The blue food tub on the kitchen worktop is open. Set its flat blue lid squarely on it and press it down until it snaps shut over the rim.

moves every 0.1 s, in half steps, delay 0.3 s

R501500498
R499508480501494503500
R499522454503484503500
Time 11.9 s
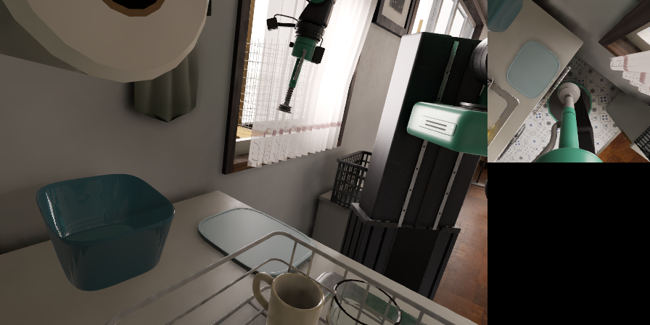C518 R528523433484599498502502600040e601411411

R498534435502474505500
R498542430503468508500
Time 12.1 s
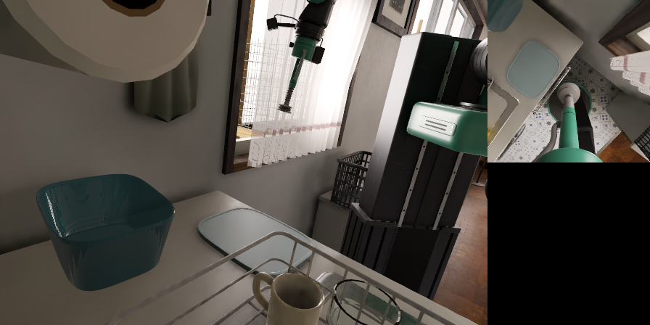C518 R528524433483599498501502600040e601411411

R498544435503466508500
R499546439503466508500
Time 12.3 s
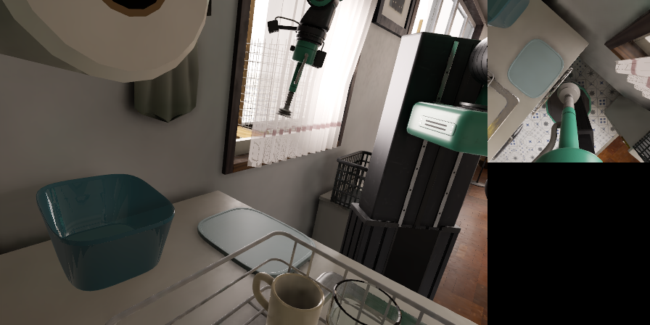C518 R528527427482598498494501600040e600411410

R498546445505466509500
R499548450504466510500
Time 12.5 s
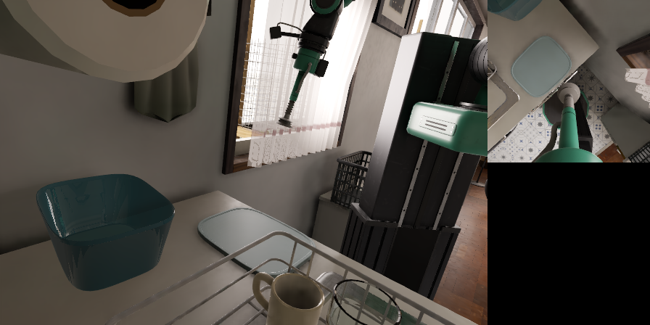C518 R527532419480598497481499598040e599411408

R500548452504466510500
R498548456505466509500
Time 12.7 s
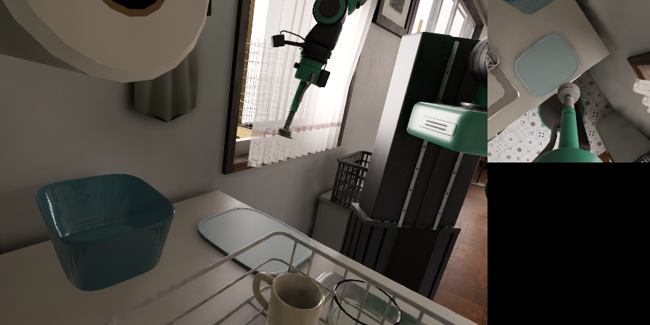C518 R527537413478597496469497595040e597413407

R498550458507466509500
R499554461506466511500
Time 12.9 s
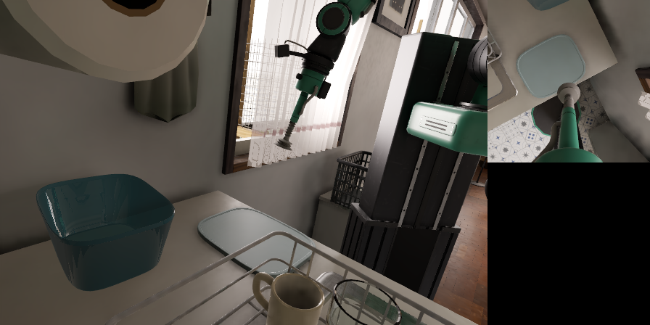C518 R527542408475597495457494590040e595414405

R499556465506468511500
R498558467507468509500
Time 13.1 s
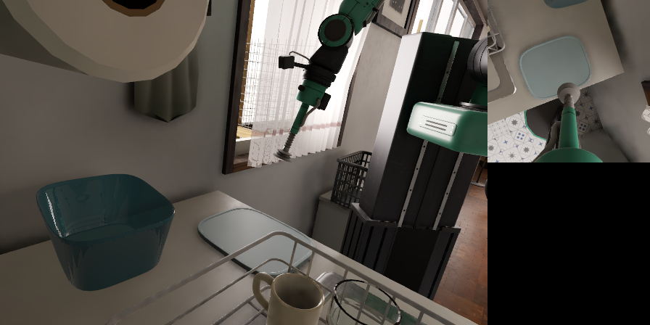C518 R526547404472596494446490584040e592416404

R499560471507470509500
R501564477507472509500
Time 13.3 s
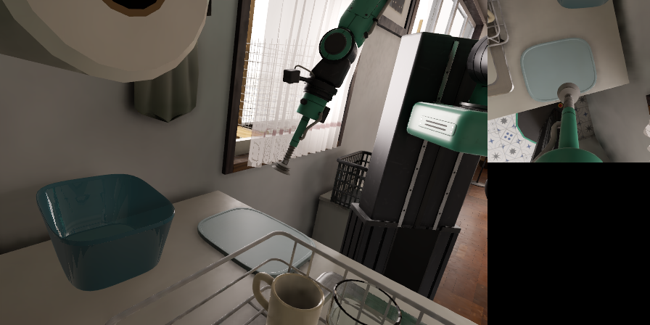C518 R526554400470595493437486576040e589420403

R502566479505474509500
R504566484504480506500
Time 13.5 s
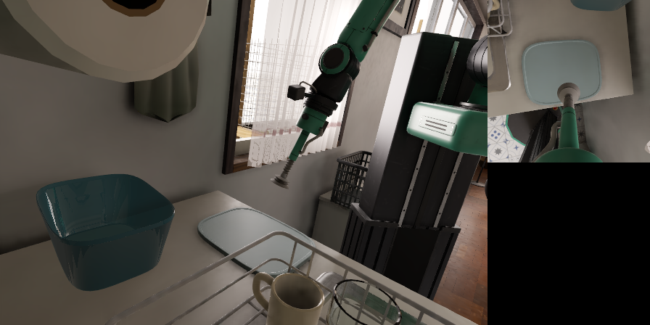C518 R526560396468594492429482568040e588425401

R504562491505488504500
R501540496503494503500e500540500
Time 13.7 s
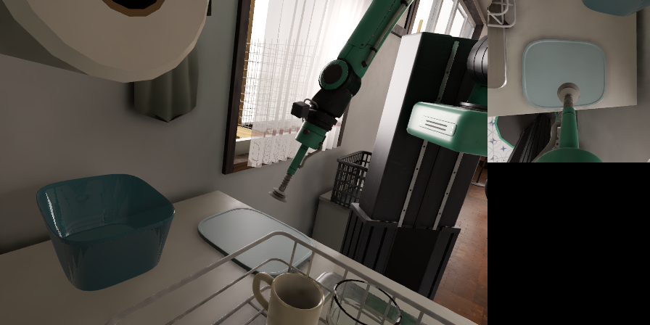C518 R526567394466593491423477560040e589433400

R501516498e500512500
Re501502503
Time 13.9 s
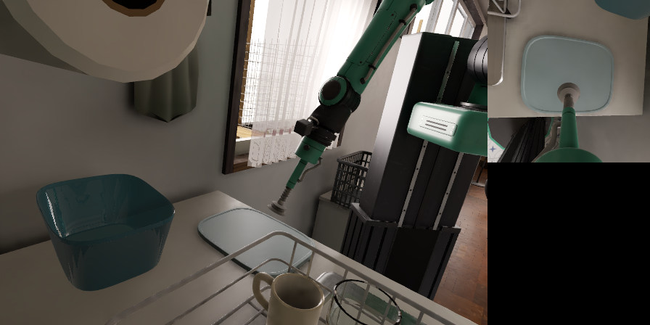C518 R526574393465593490420475555040e591441400

hold
hold
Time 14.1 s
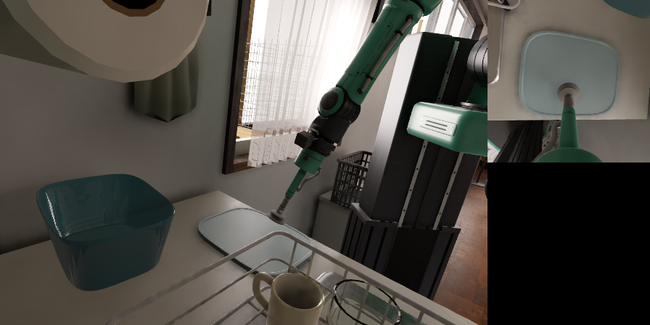C518 R526578393464593491419474553040e591446400

hold
R495512496500500500460
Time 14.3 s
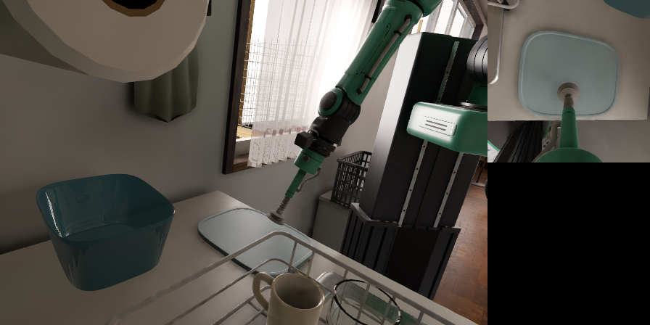C518 R526578393464593490419474553040e591446400

R491526494
R493532495
R497528497
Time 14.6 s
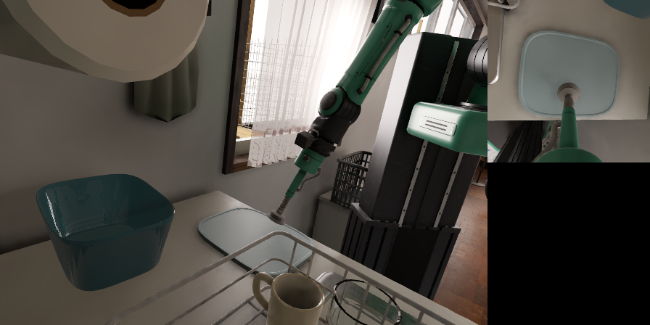C518 R526578393464593490419474553040e591446400

R499526497
R501524498
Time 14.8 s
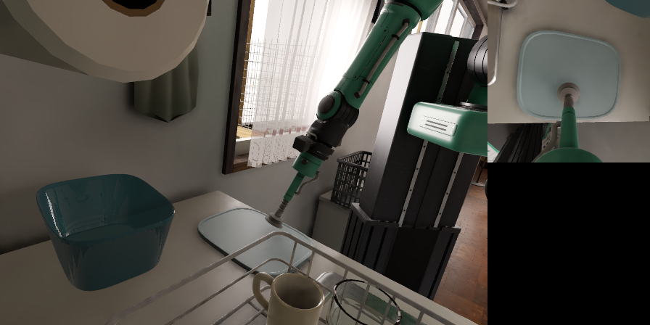C518 R525581392464593490419474553000e589449399

R503524499
R503524499
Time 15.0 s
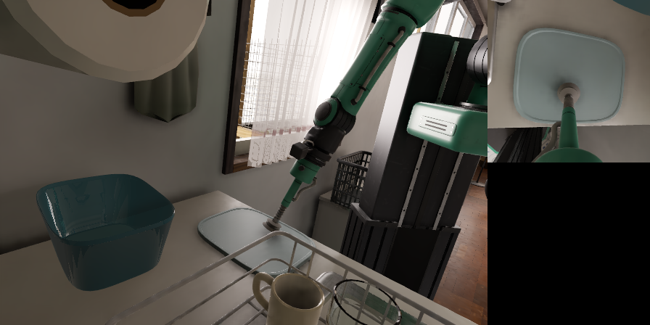C518 R525584392464593490419474553000e589452399

R503516499
R505510498
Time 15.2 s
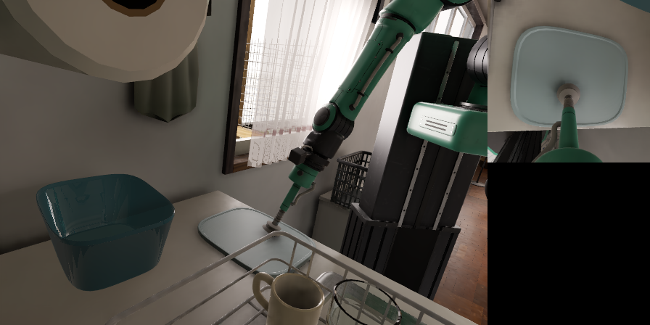C518 R524587392464593490419474553000e589455399

hold
hold
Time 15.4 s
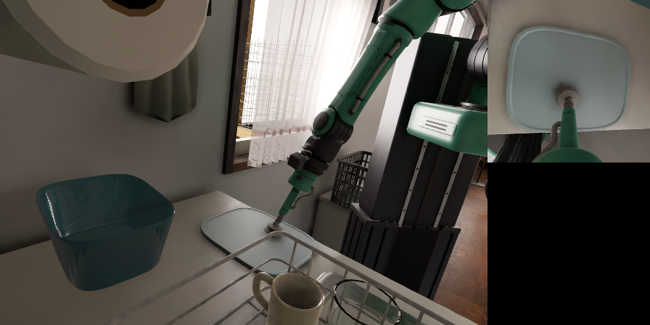C518 R524589392463593490419474553000e589457399

R505482498
R503454497
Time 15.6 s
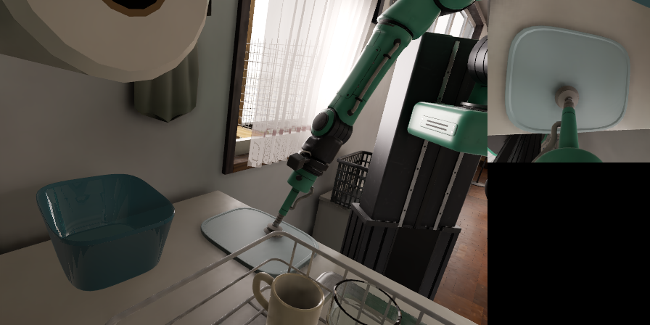C518 R524589392464593491419474553000e587456399

R493428497498504506500
R497422497499508502500
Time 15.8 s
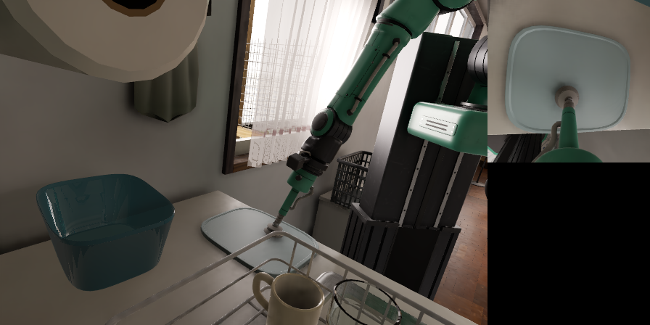C518 R524589392465593491419474553000e587456399

R500426496501510498500
R498438495501510498500
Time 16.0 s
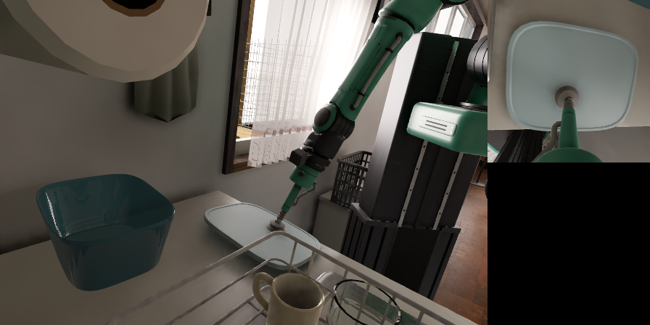C518 R525585392464593491419474553000e589452399

R500466496
R499488497500502500500
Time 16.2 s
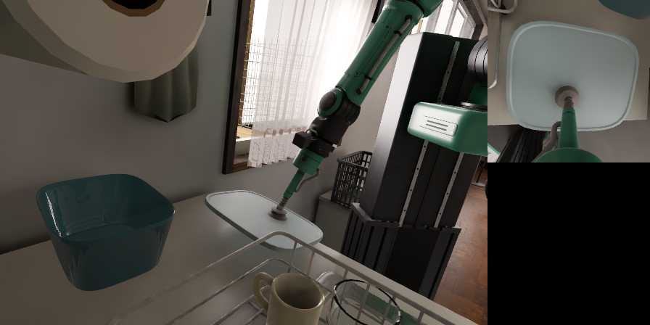C518 R525576392462592491421473555000e590445399

R499500497
hold
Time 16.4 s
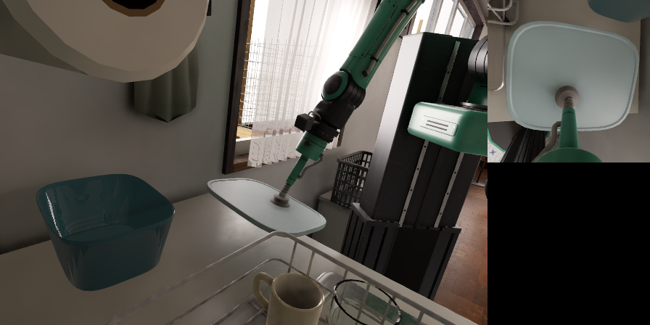C518 R525569392463592493423474558000e589437398

R493498497
R474486490
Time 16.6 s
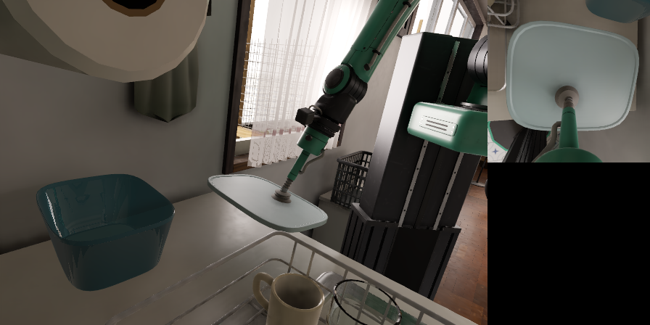C518 R525567391463593493424474559000e589435398

R456476482
R453478483
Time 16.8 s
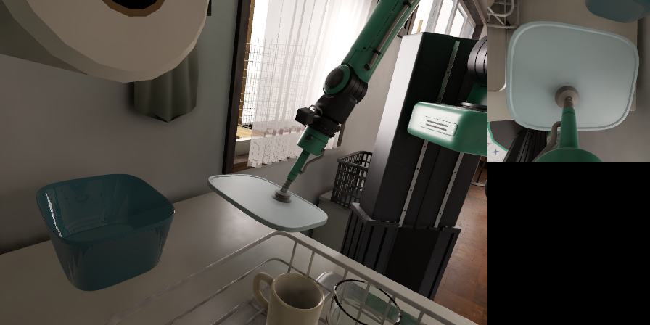C518 R525567391463593493424474559000e589435398

R462486487
R470488488
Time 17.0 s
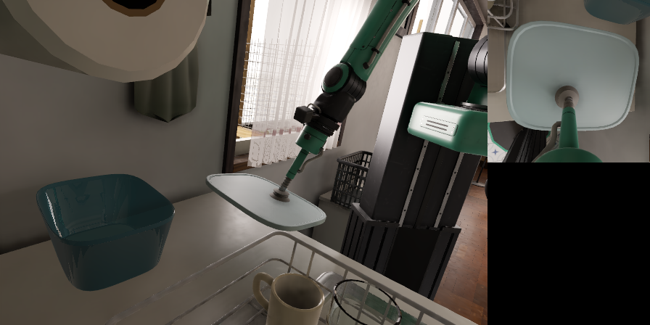C518 R523566391463592493424474559000e587434398

R476488490
R476490490
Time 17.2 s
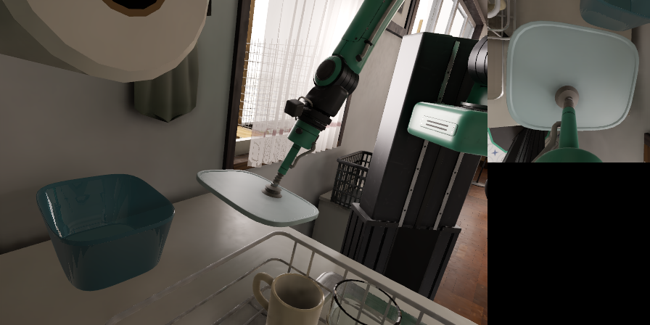C518 R519564389463593493424474559000e582431396

R472490489
R472492489
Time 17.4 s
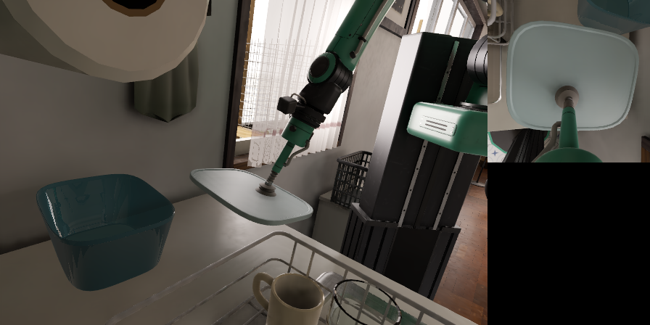C518 R516563388463593493424474559000e579430396

R472490489
R472490489
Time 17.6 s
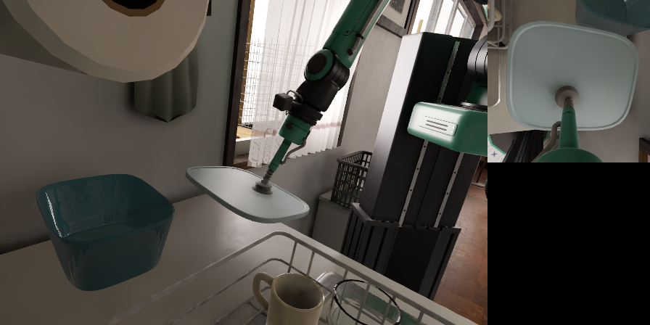C518 R514561387463593493424474559000e577429395

R468492487
R465492486
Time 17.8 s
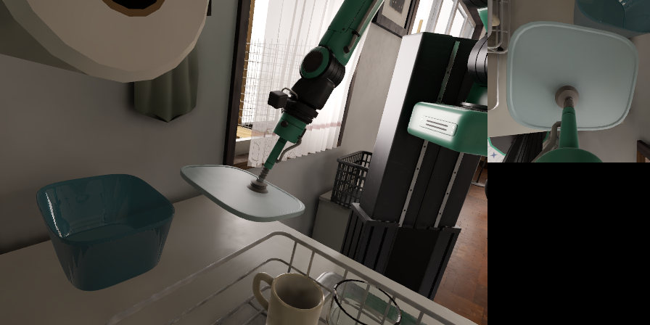C518 R511561386463593493424474559000e575429395

R461490484
R459490484
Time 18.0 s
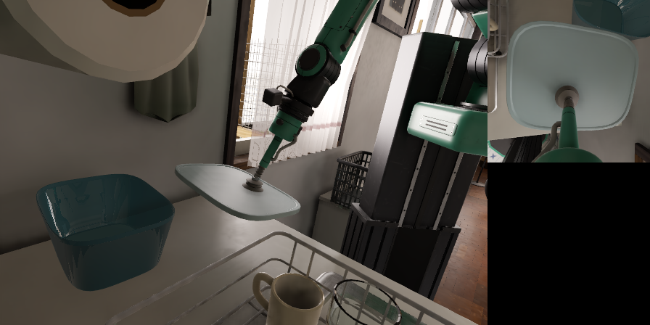C518 R508560385463592493424474559000e573428394

R458492485
R457494483502502501500
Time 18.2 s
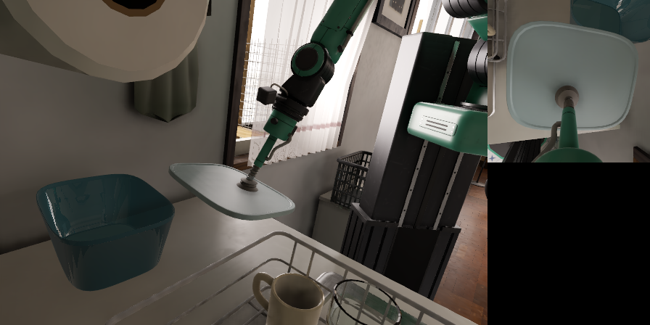C518 R505559384462592492424474559000e572429394

R435492474
R408490465
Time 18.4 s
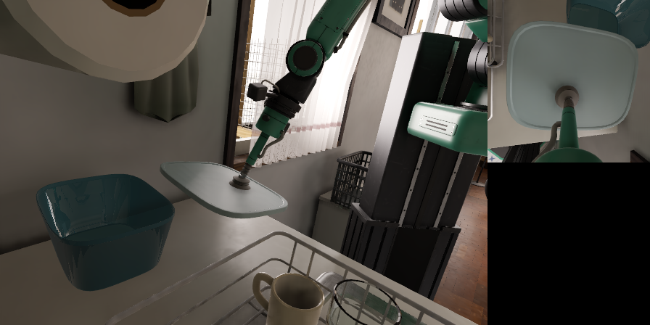C518 R501558383463593492423474559000e571430393

R397492462
R395496462
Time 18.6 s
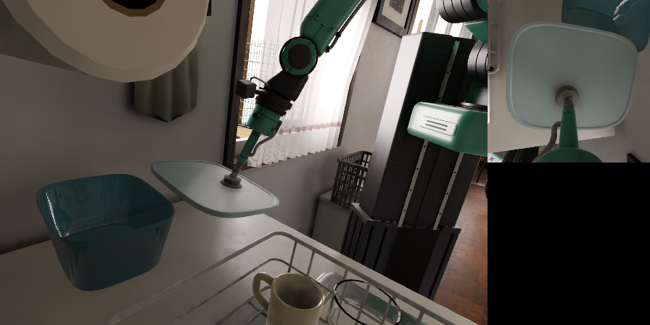C518 R497558381463593493424474559000e570432392

R397498462
R403498463
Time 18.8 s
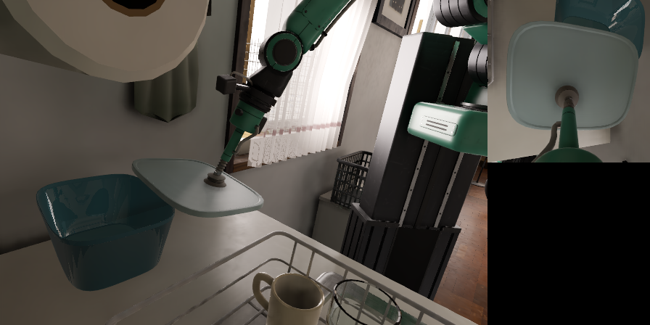C518 R487556378463593494424474559000e567436390

R416498468499502504500
R434498476
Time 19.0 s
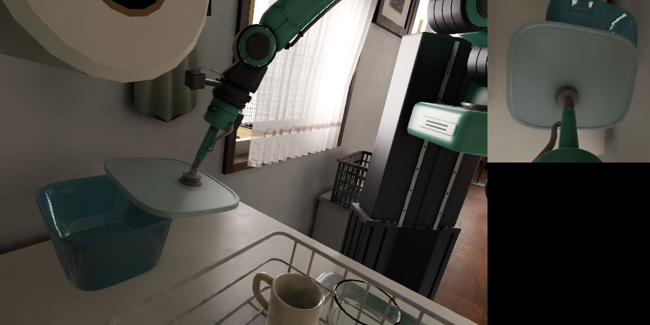C518 R476556374464593494424474559000e562444388

R463498485499500504500
hold
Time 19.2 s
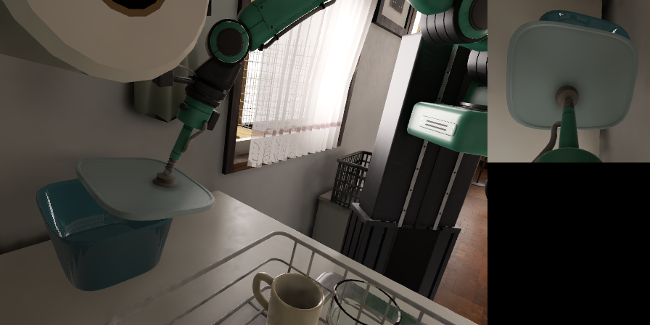C518 R466556370464593494424475559000e558453387

R496498499
hold
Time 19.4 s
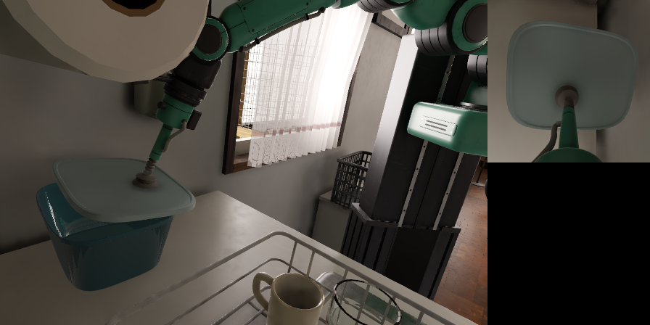C518 R459556368464593494424475560000e555462386

hold
hold
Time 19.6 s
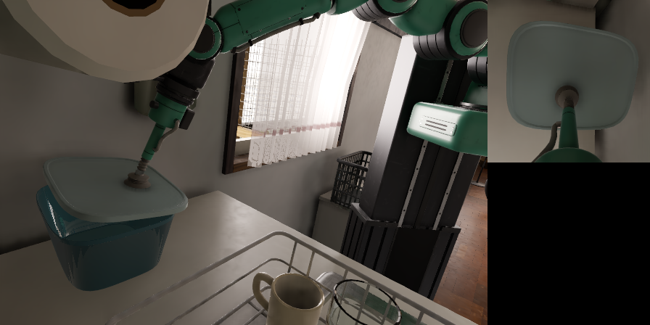C518 R457555367463593493424474560000e555464385

hold
R497500497
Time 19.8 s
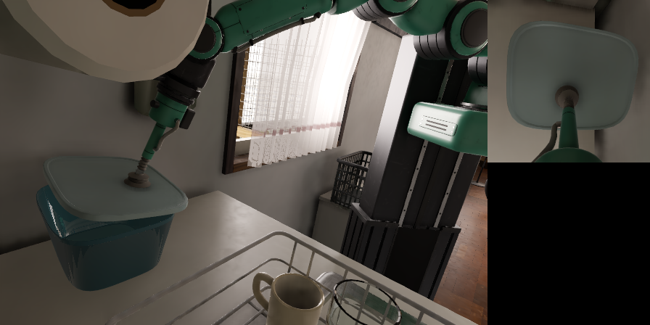C518 R457555367463593493424474560000e555464386

hold
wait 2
R488508497
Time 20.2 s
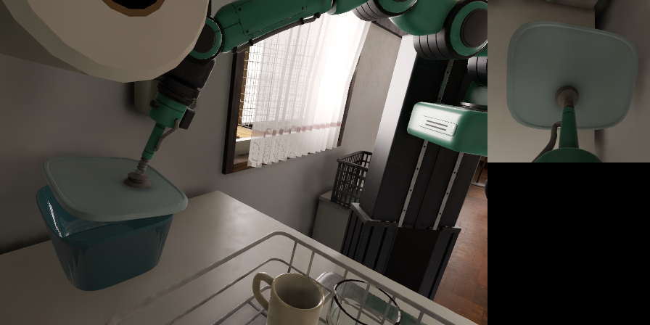C518 R457555367463593493424474560000e555464386

R477516499500498500500
R481522499
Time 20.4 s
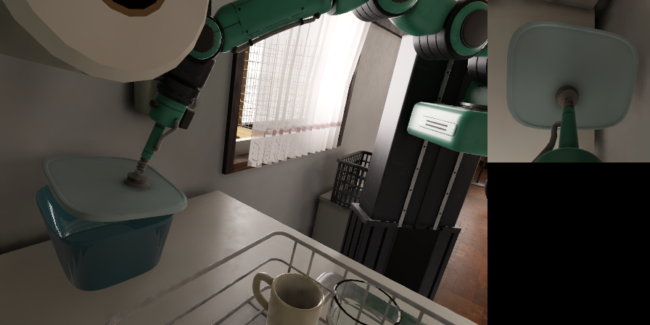C518 R457555367463593493424474560000e555464385

R488520497
R491516496
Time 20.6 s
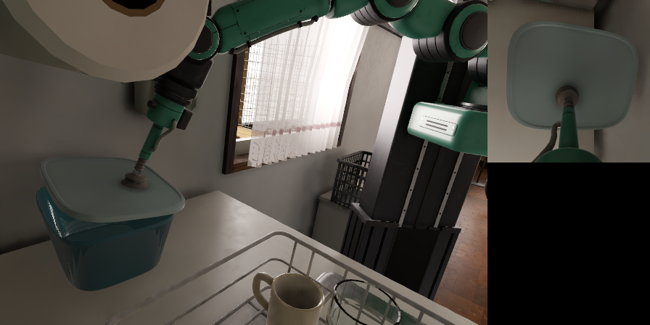C518 R456556367463593493424474560000e555466385

R490512494
R490514494
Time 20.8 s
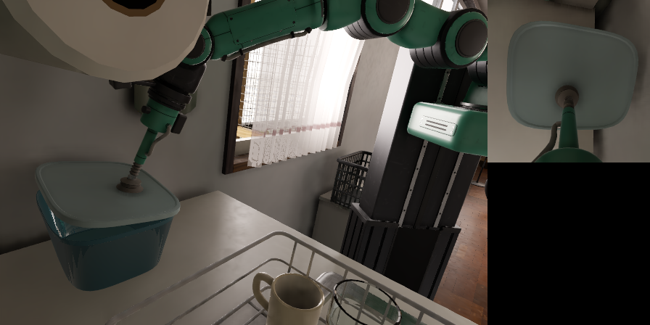C518 R454558367463593493424475559000e553471386

R493522495
R495530496
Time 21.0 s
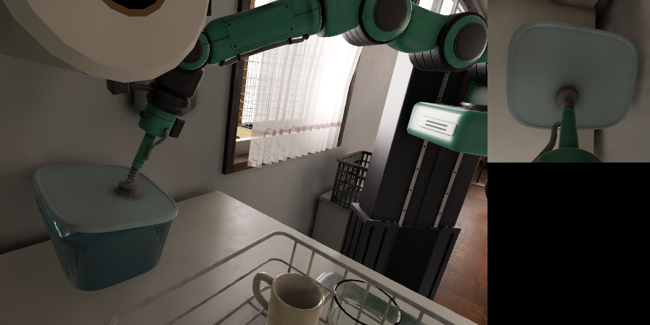C518 R453560367463593493424475559000e553474386

R497540497
R497550497
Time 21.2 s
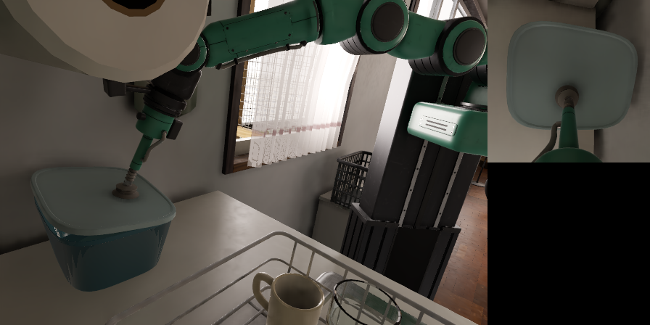C518 R452561367464593493424475559000e553478385

R497568497
R497576497
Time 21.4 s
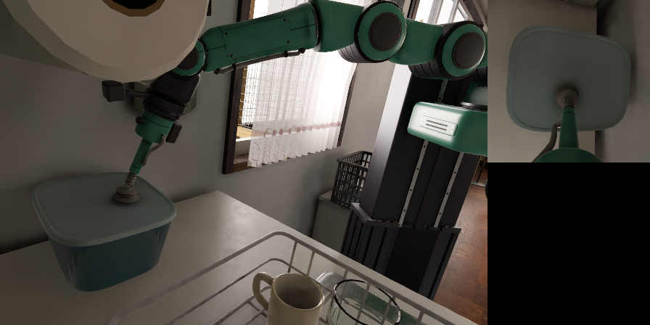C518 R452562366464593493424475559000e553482385

R497582497
R499582497e503552503
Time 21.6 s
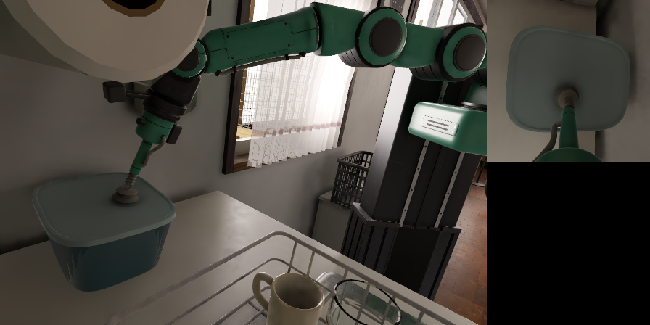C518 R452563367463593493424474559000e553484385

R499578497e501532503
R489504496500500500500e496486500
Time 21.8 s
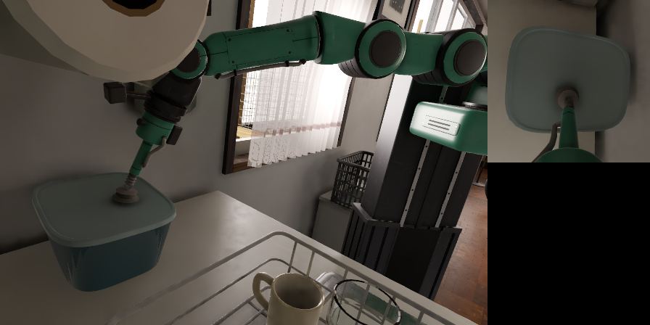C518 R452563366463592493424474559000e553489385

Re497488501
hold
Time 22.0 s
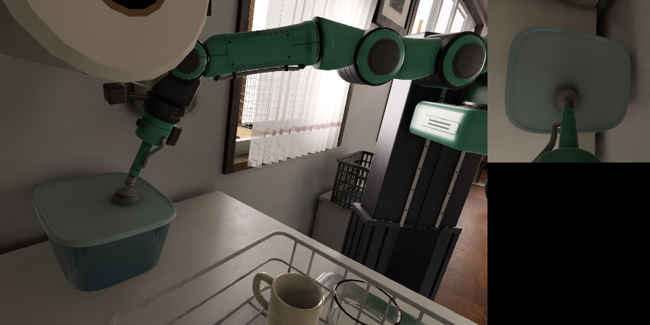C518 R452563366463593493424474559000e553491385

R493504497
hold
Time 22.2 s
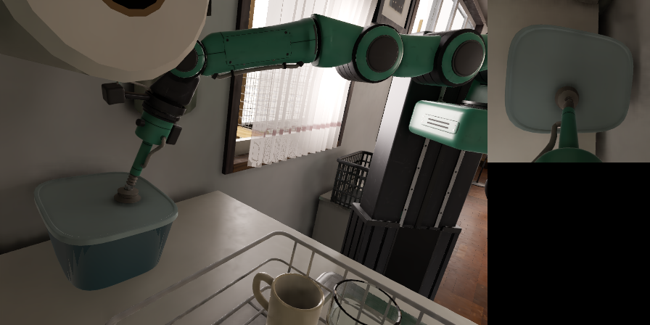C518 R452563366465593493423476559000e553490385

R494498498
R494490498e496476500
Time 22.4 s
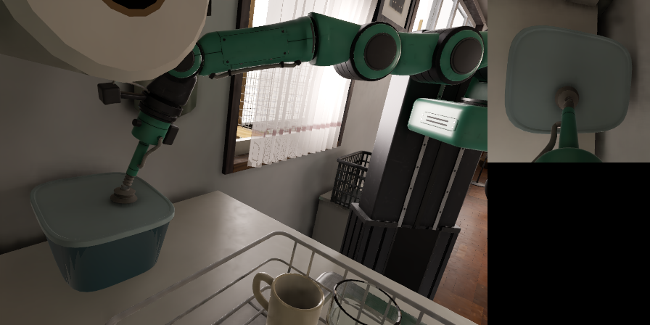C518 R451563366464593493423475559000e553489385

R493482497e496466500
R493476497e496466500
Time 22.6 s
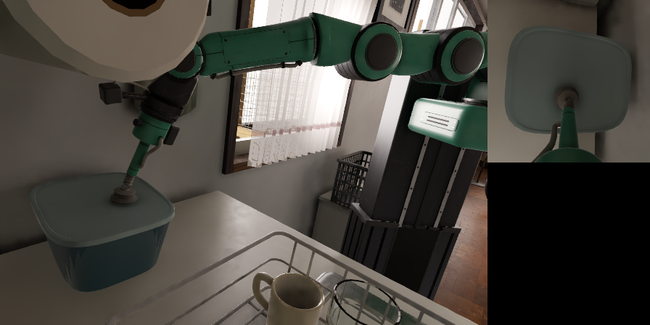C518 R451563366464593493423475559000e553489385

R494482498e498476499
R494490498e498486499
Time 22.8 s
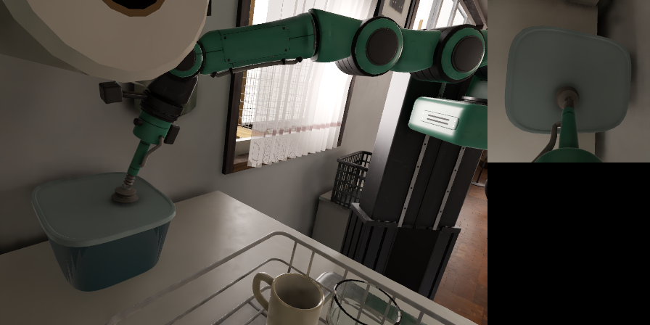C518 R452562366464593493423475559000e553487385

Re498494499
hold
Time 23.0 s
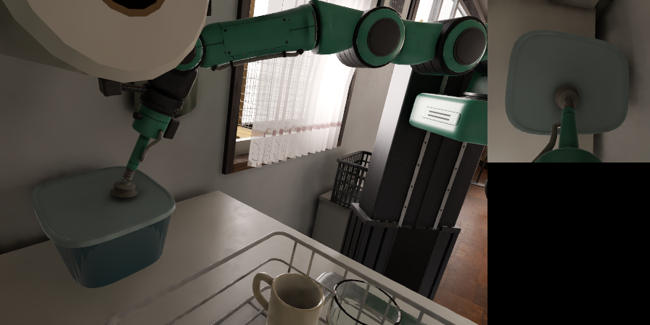C518 R451560366464593493423475559000e553484385

R493498497498500506500
hold
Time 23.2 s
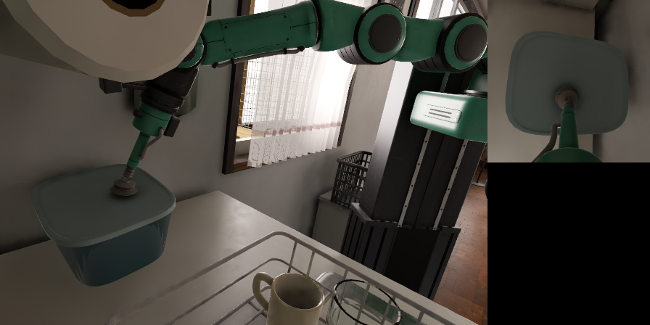C518 R451559366464593493424475559000e553482385

hold
hold
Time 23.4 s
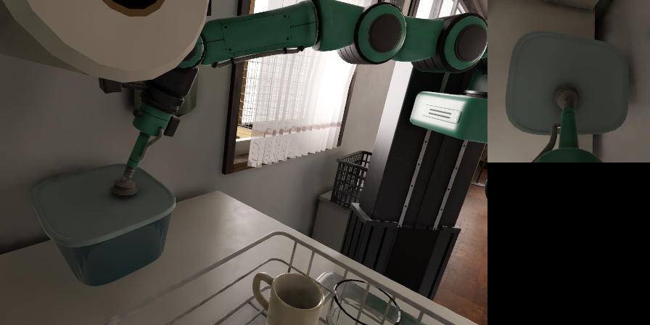C518 R451559366464593493424475559000e553482385

hold
hold
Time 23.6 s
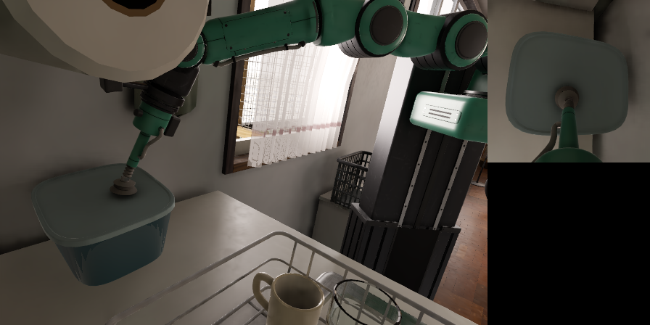C518 R451559366463593493424474559000e553480385

hold
hold
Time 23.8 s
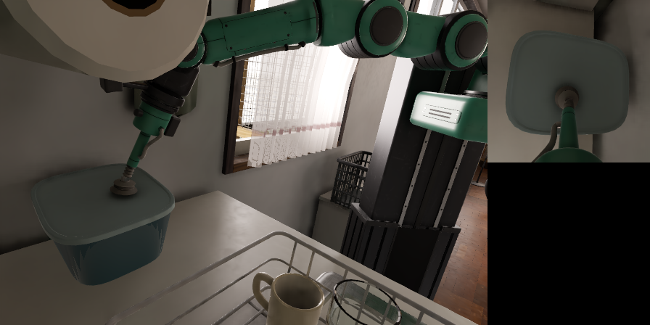C518 R451559366463593493424474559000e553480385

hold
hold
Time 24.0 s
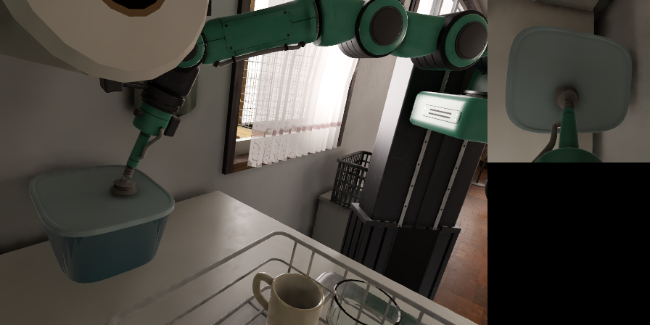C518 R451559366463593493424474559000e553480385

R496510499
R496518499
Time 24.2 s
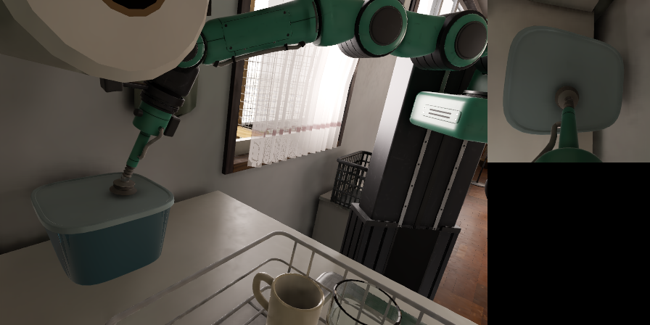C518 R451559366463593492424475559000e553480385

R496520499
R494512498502500501530
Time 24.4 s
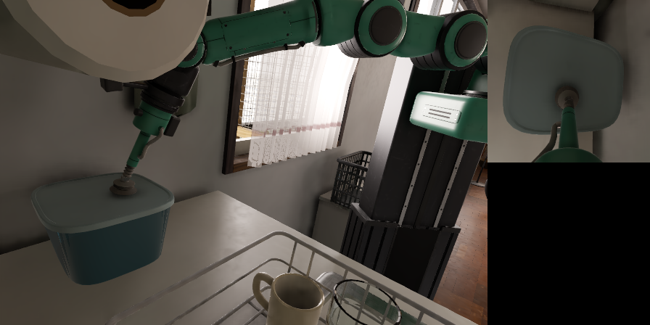C518 R451559366463593492424475559000e553480385

R495508496
R495506496
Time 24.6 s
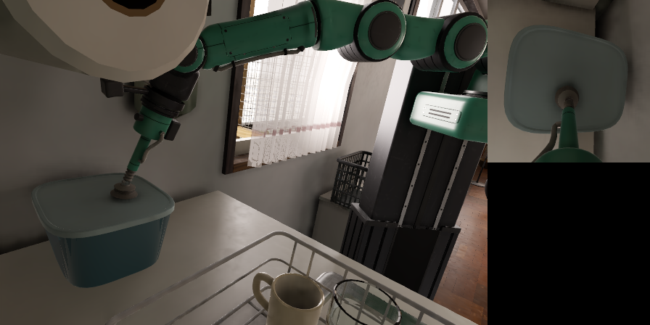C518 R451561366463593492424475559000e553481386

hold
R498504499e496490499
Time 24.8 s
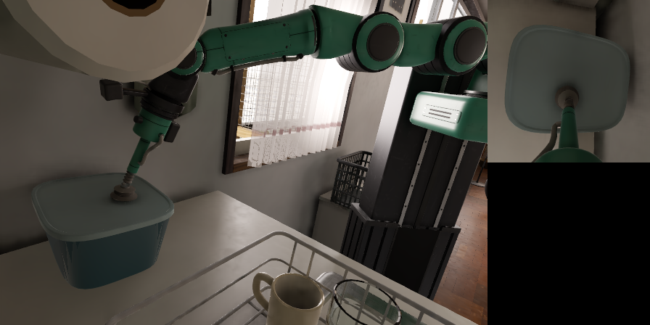C518 R452562366464593493423475559000e553486385

R502488501499500502500
R508472501499500504500
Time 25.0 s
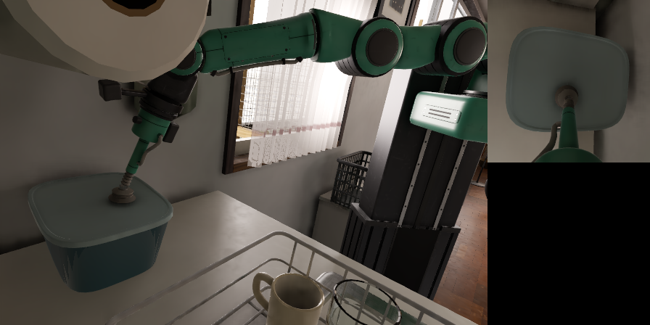C518 R451562366463593493424474559040e554487385

R514462502499500508500
R521460502499500513500
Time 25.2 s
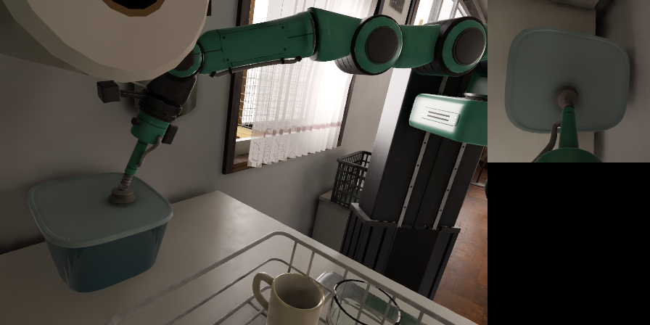C518 R450563366463593493424474559040e553487385

R524456503498500516500
R530456506496500520500
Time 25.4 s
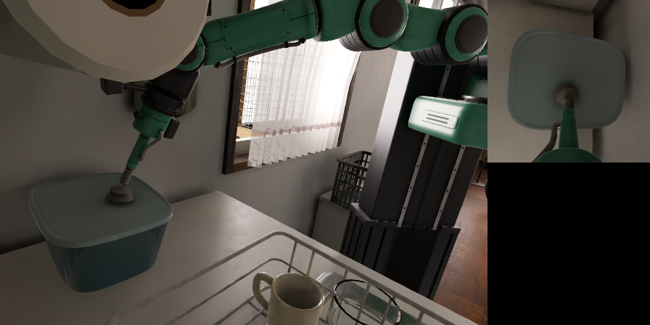C518 R451559366461592492424473559040e553477385

R536456508494500526500
R540454508494500530500
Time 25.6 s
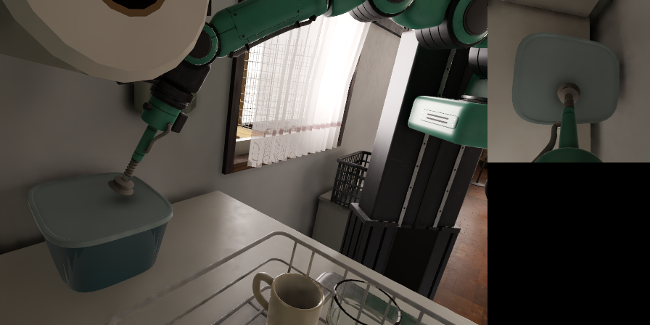C518 R453554366456590492426469560040e554464385

R544454509494500532500
R545456505494500530500
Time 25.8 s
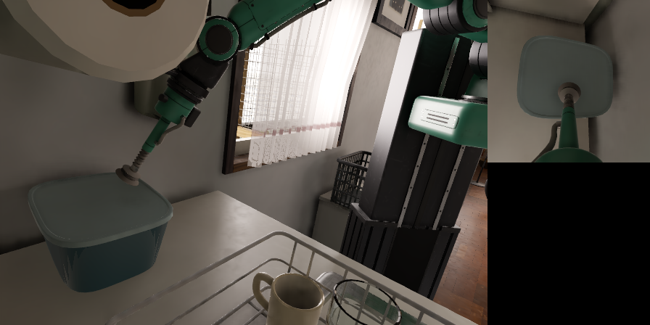C518 R456550367449585490429464560040e557453386

R546458508494500530500
R550460509494500530500
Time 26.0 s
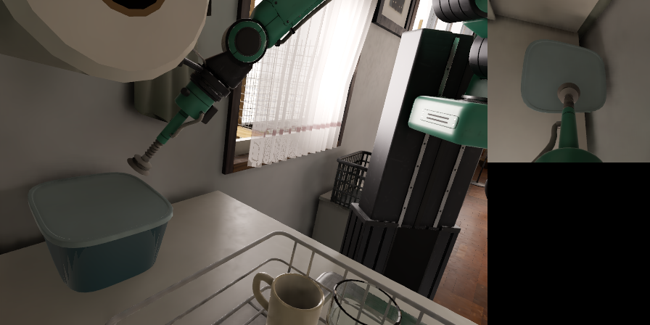C518 R461545368439578488433457561040e562443387

R554464511495500528500
R546470508495500522500
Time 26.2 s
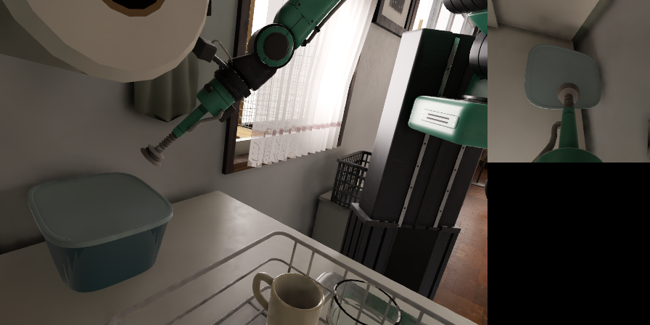C518 R465540369430571487439451562040e566436388

R524484503
R506494500
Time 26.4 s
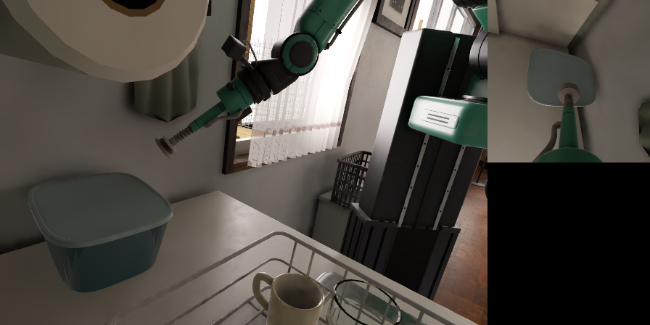C518 R471536370423562485444446563040e569431389

R501500498502500501500
R501500498
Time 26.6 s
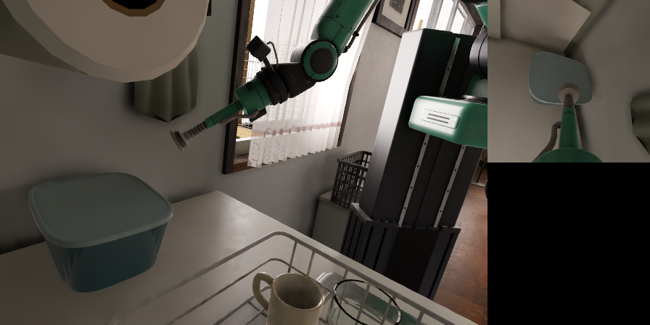C518 R476533371419556484448443564040e572428389

hold
hold
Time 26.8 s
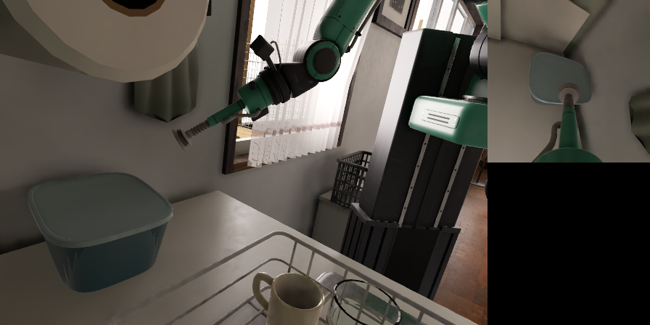C518 R476533371419556484448443564040e573428389

hold
hold
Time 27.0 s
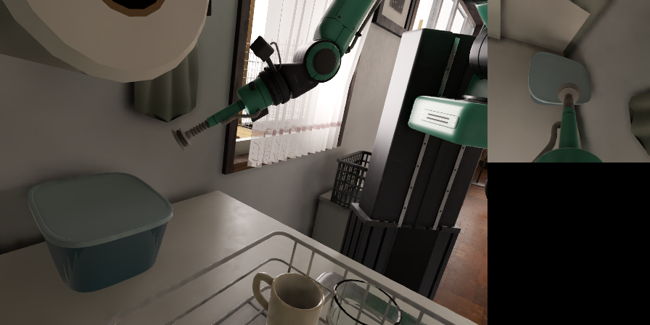C518 R475533371419556484448443564040e573428389

hold
hold
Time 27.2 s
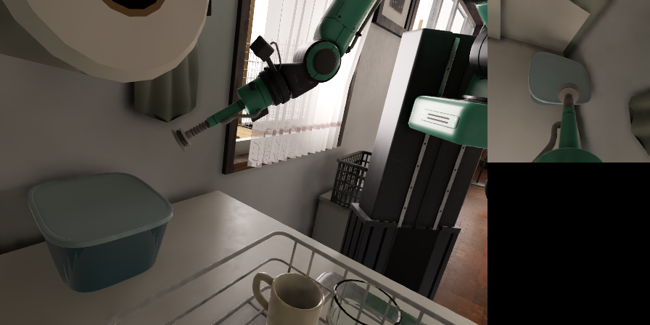C518 R476533371419556484448443564040e573428389

hold
hold
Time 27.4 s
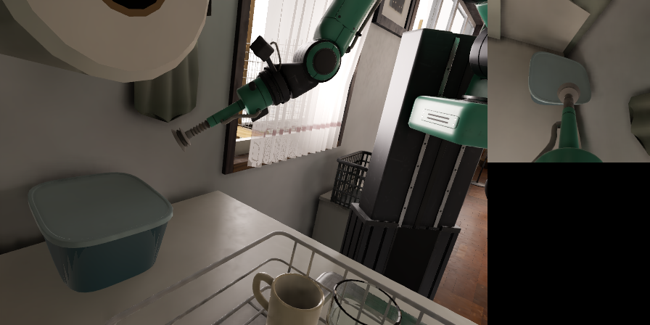C518 R476533371419556484448443564040e573428389

hold
hold
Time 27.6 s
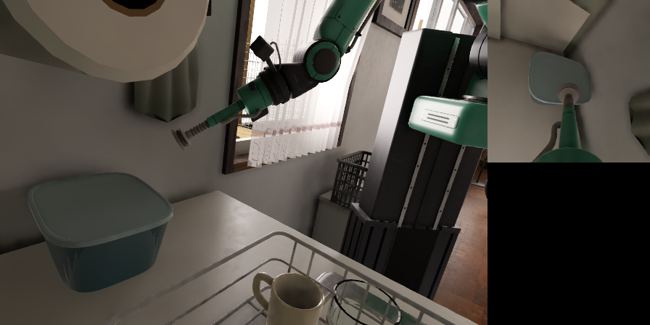C518 R475533371419556484448443564040e573428389

done
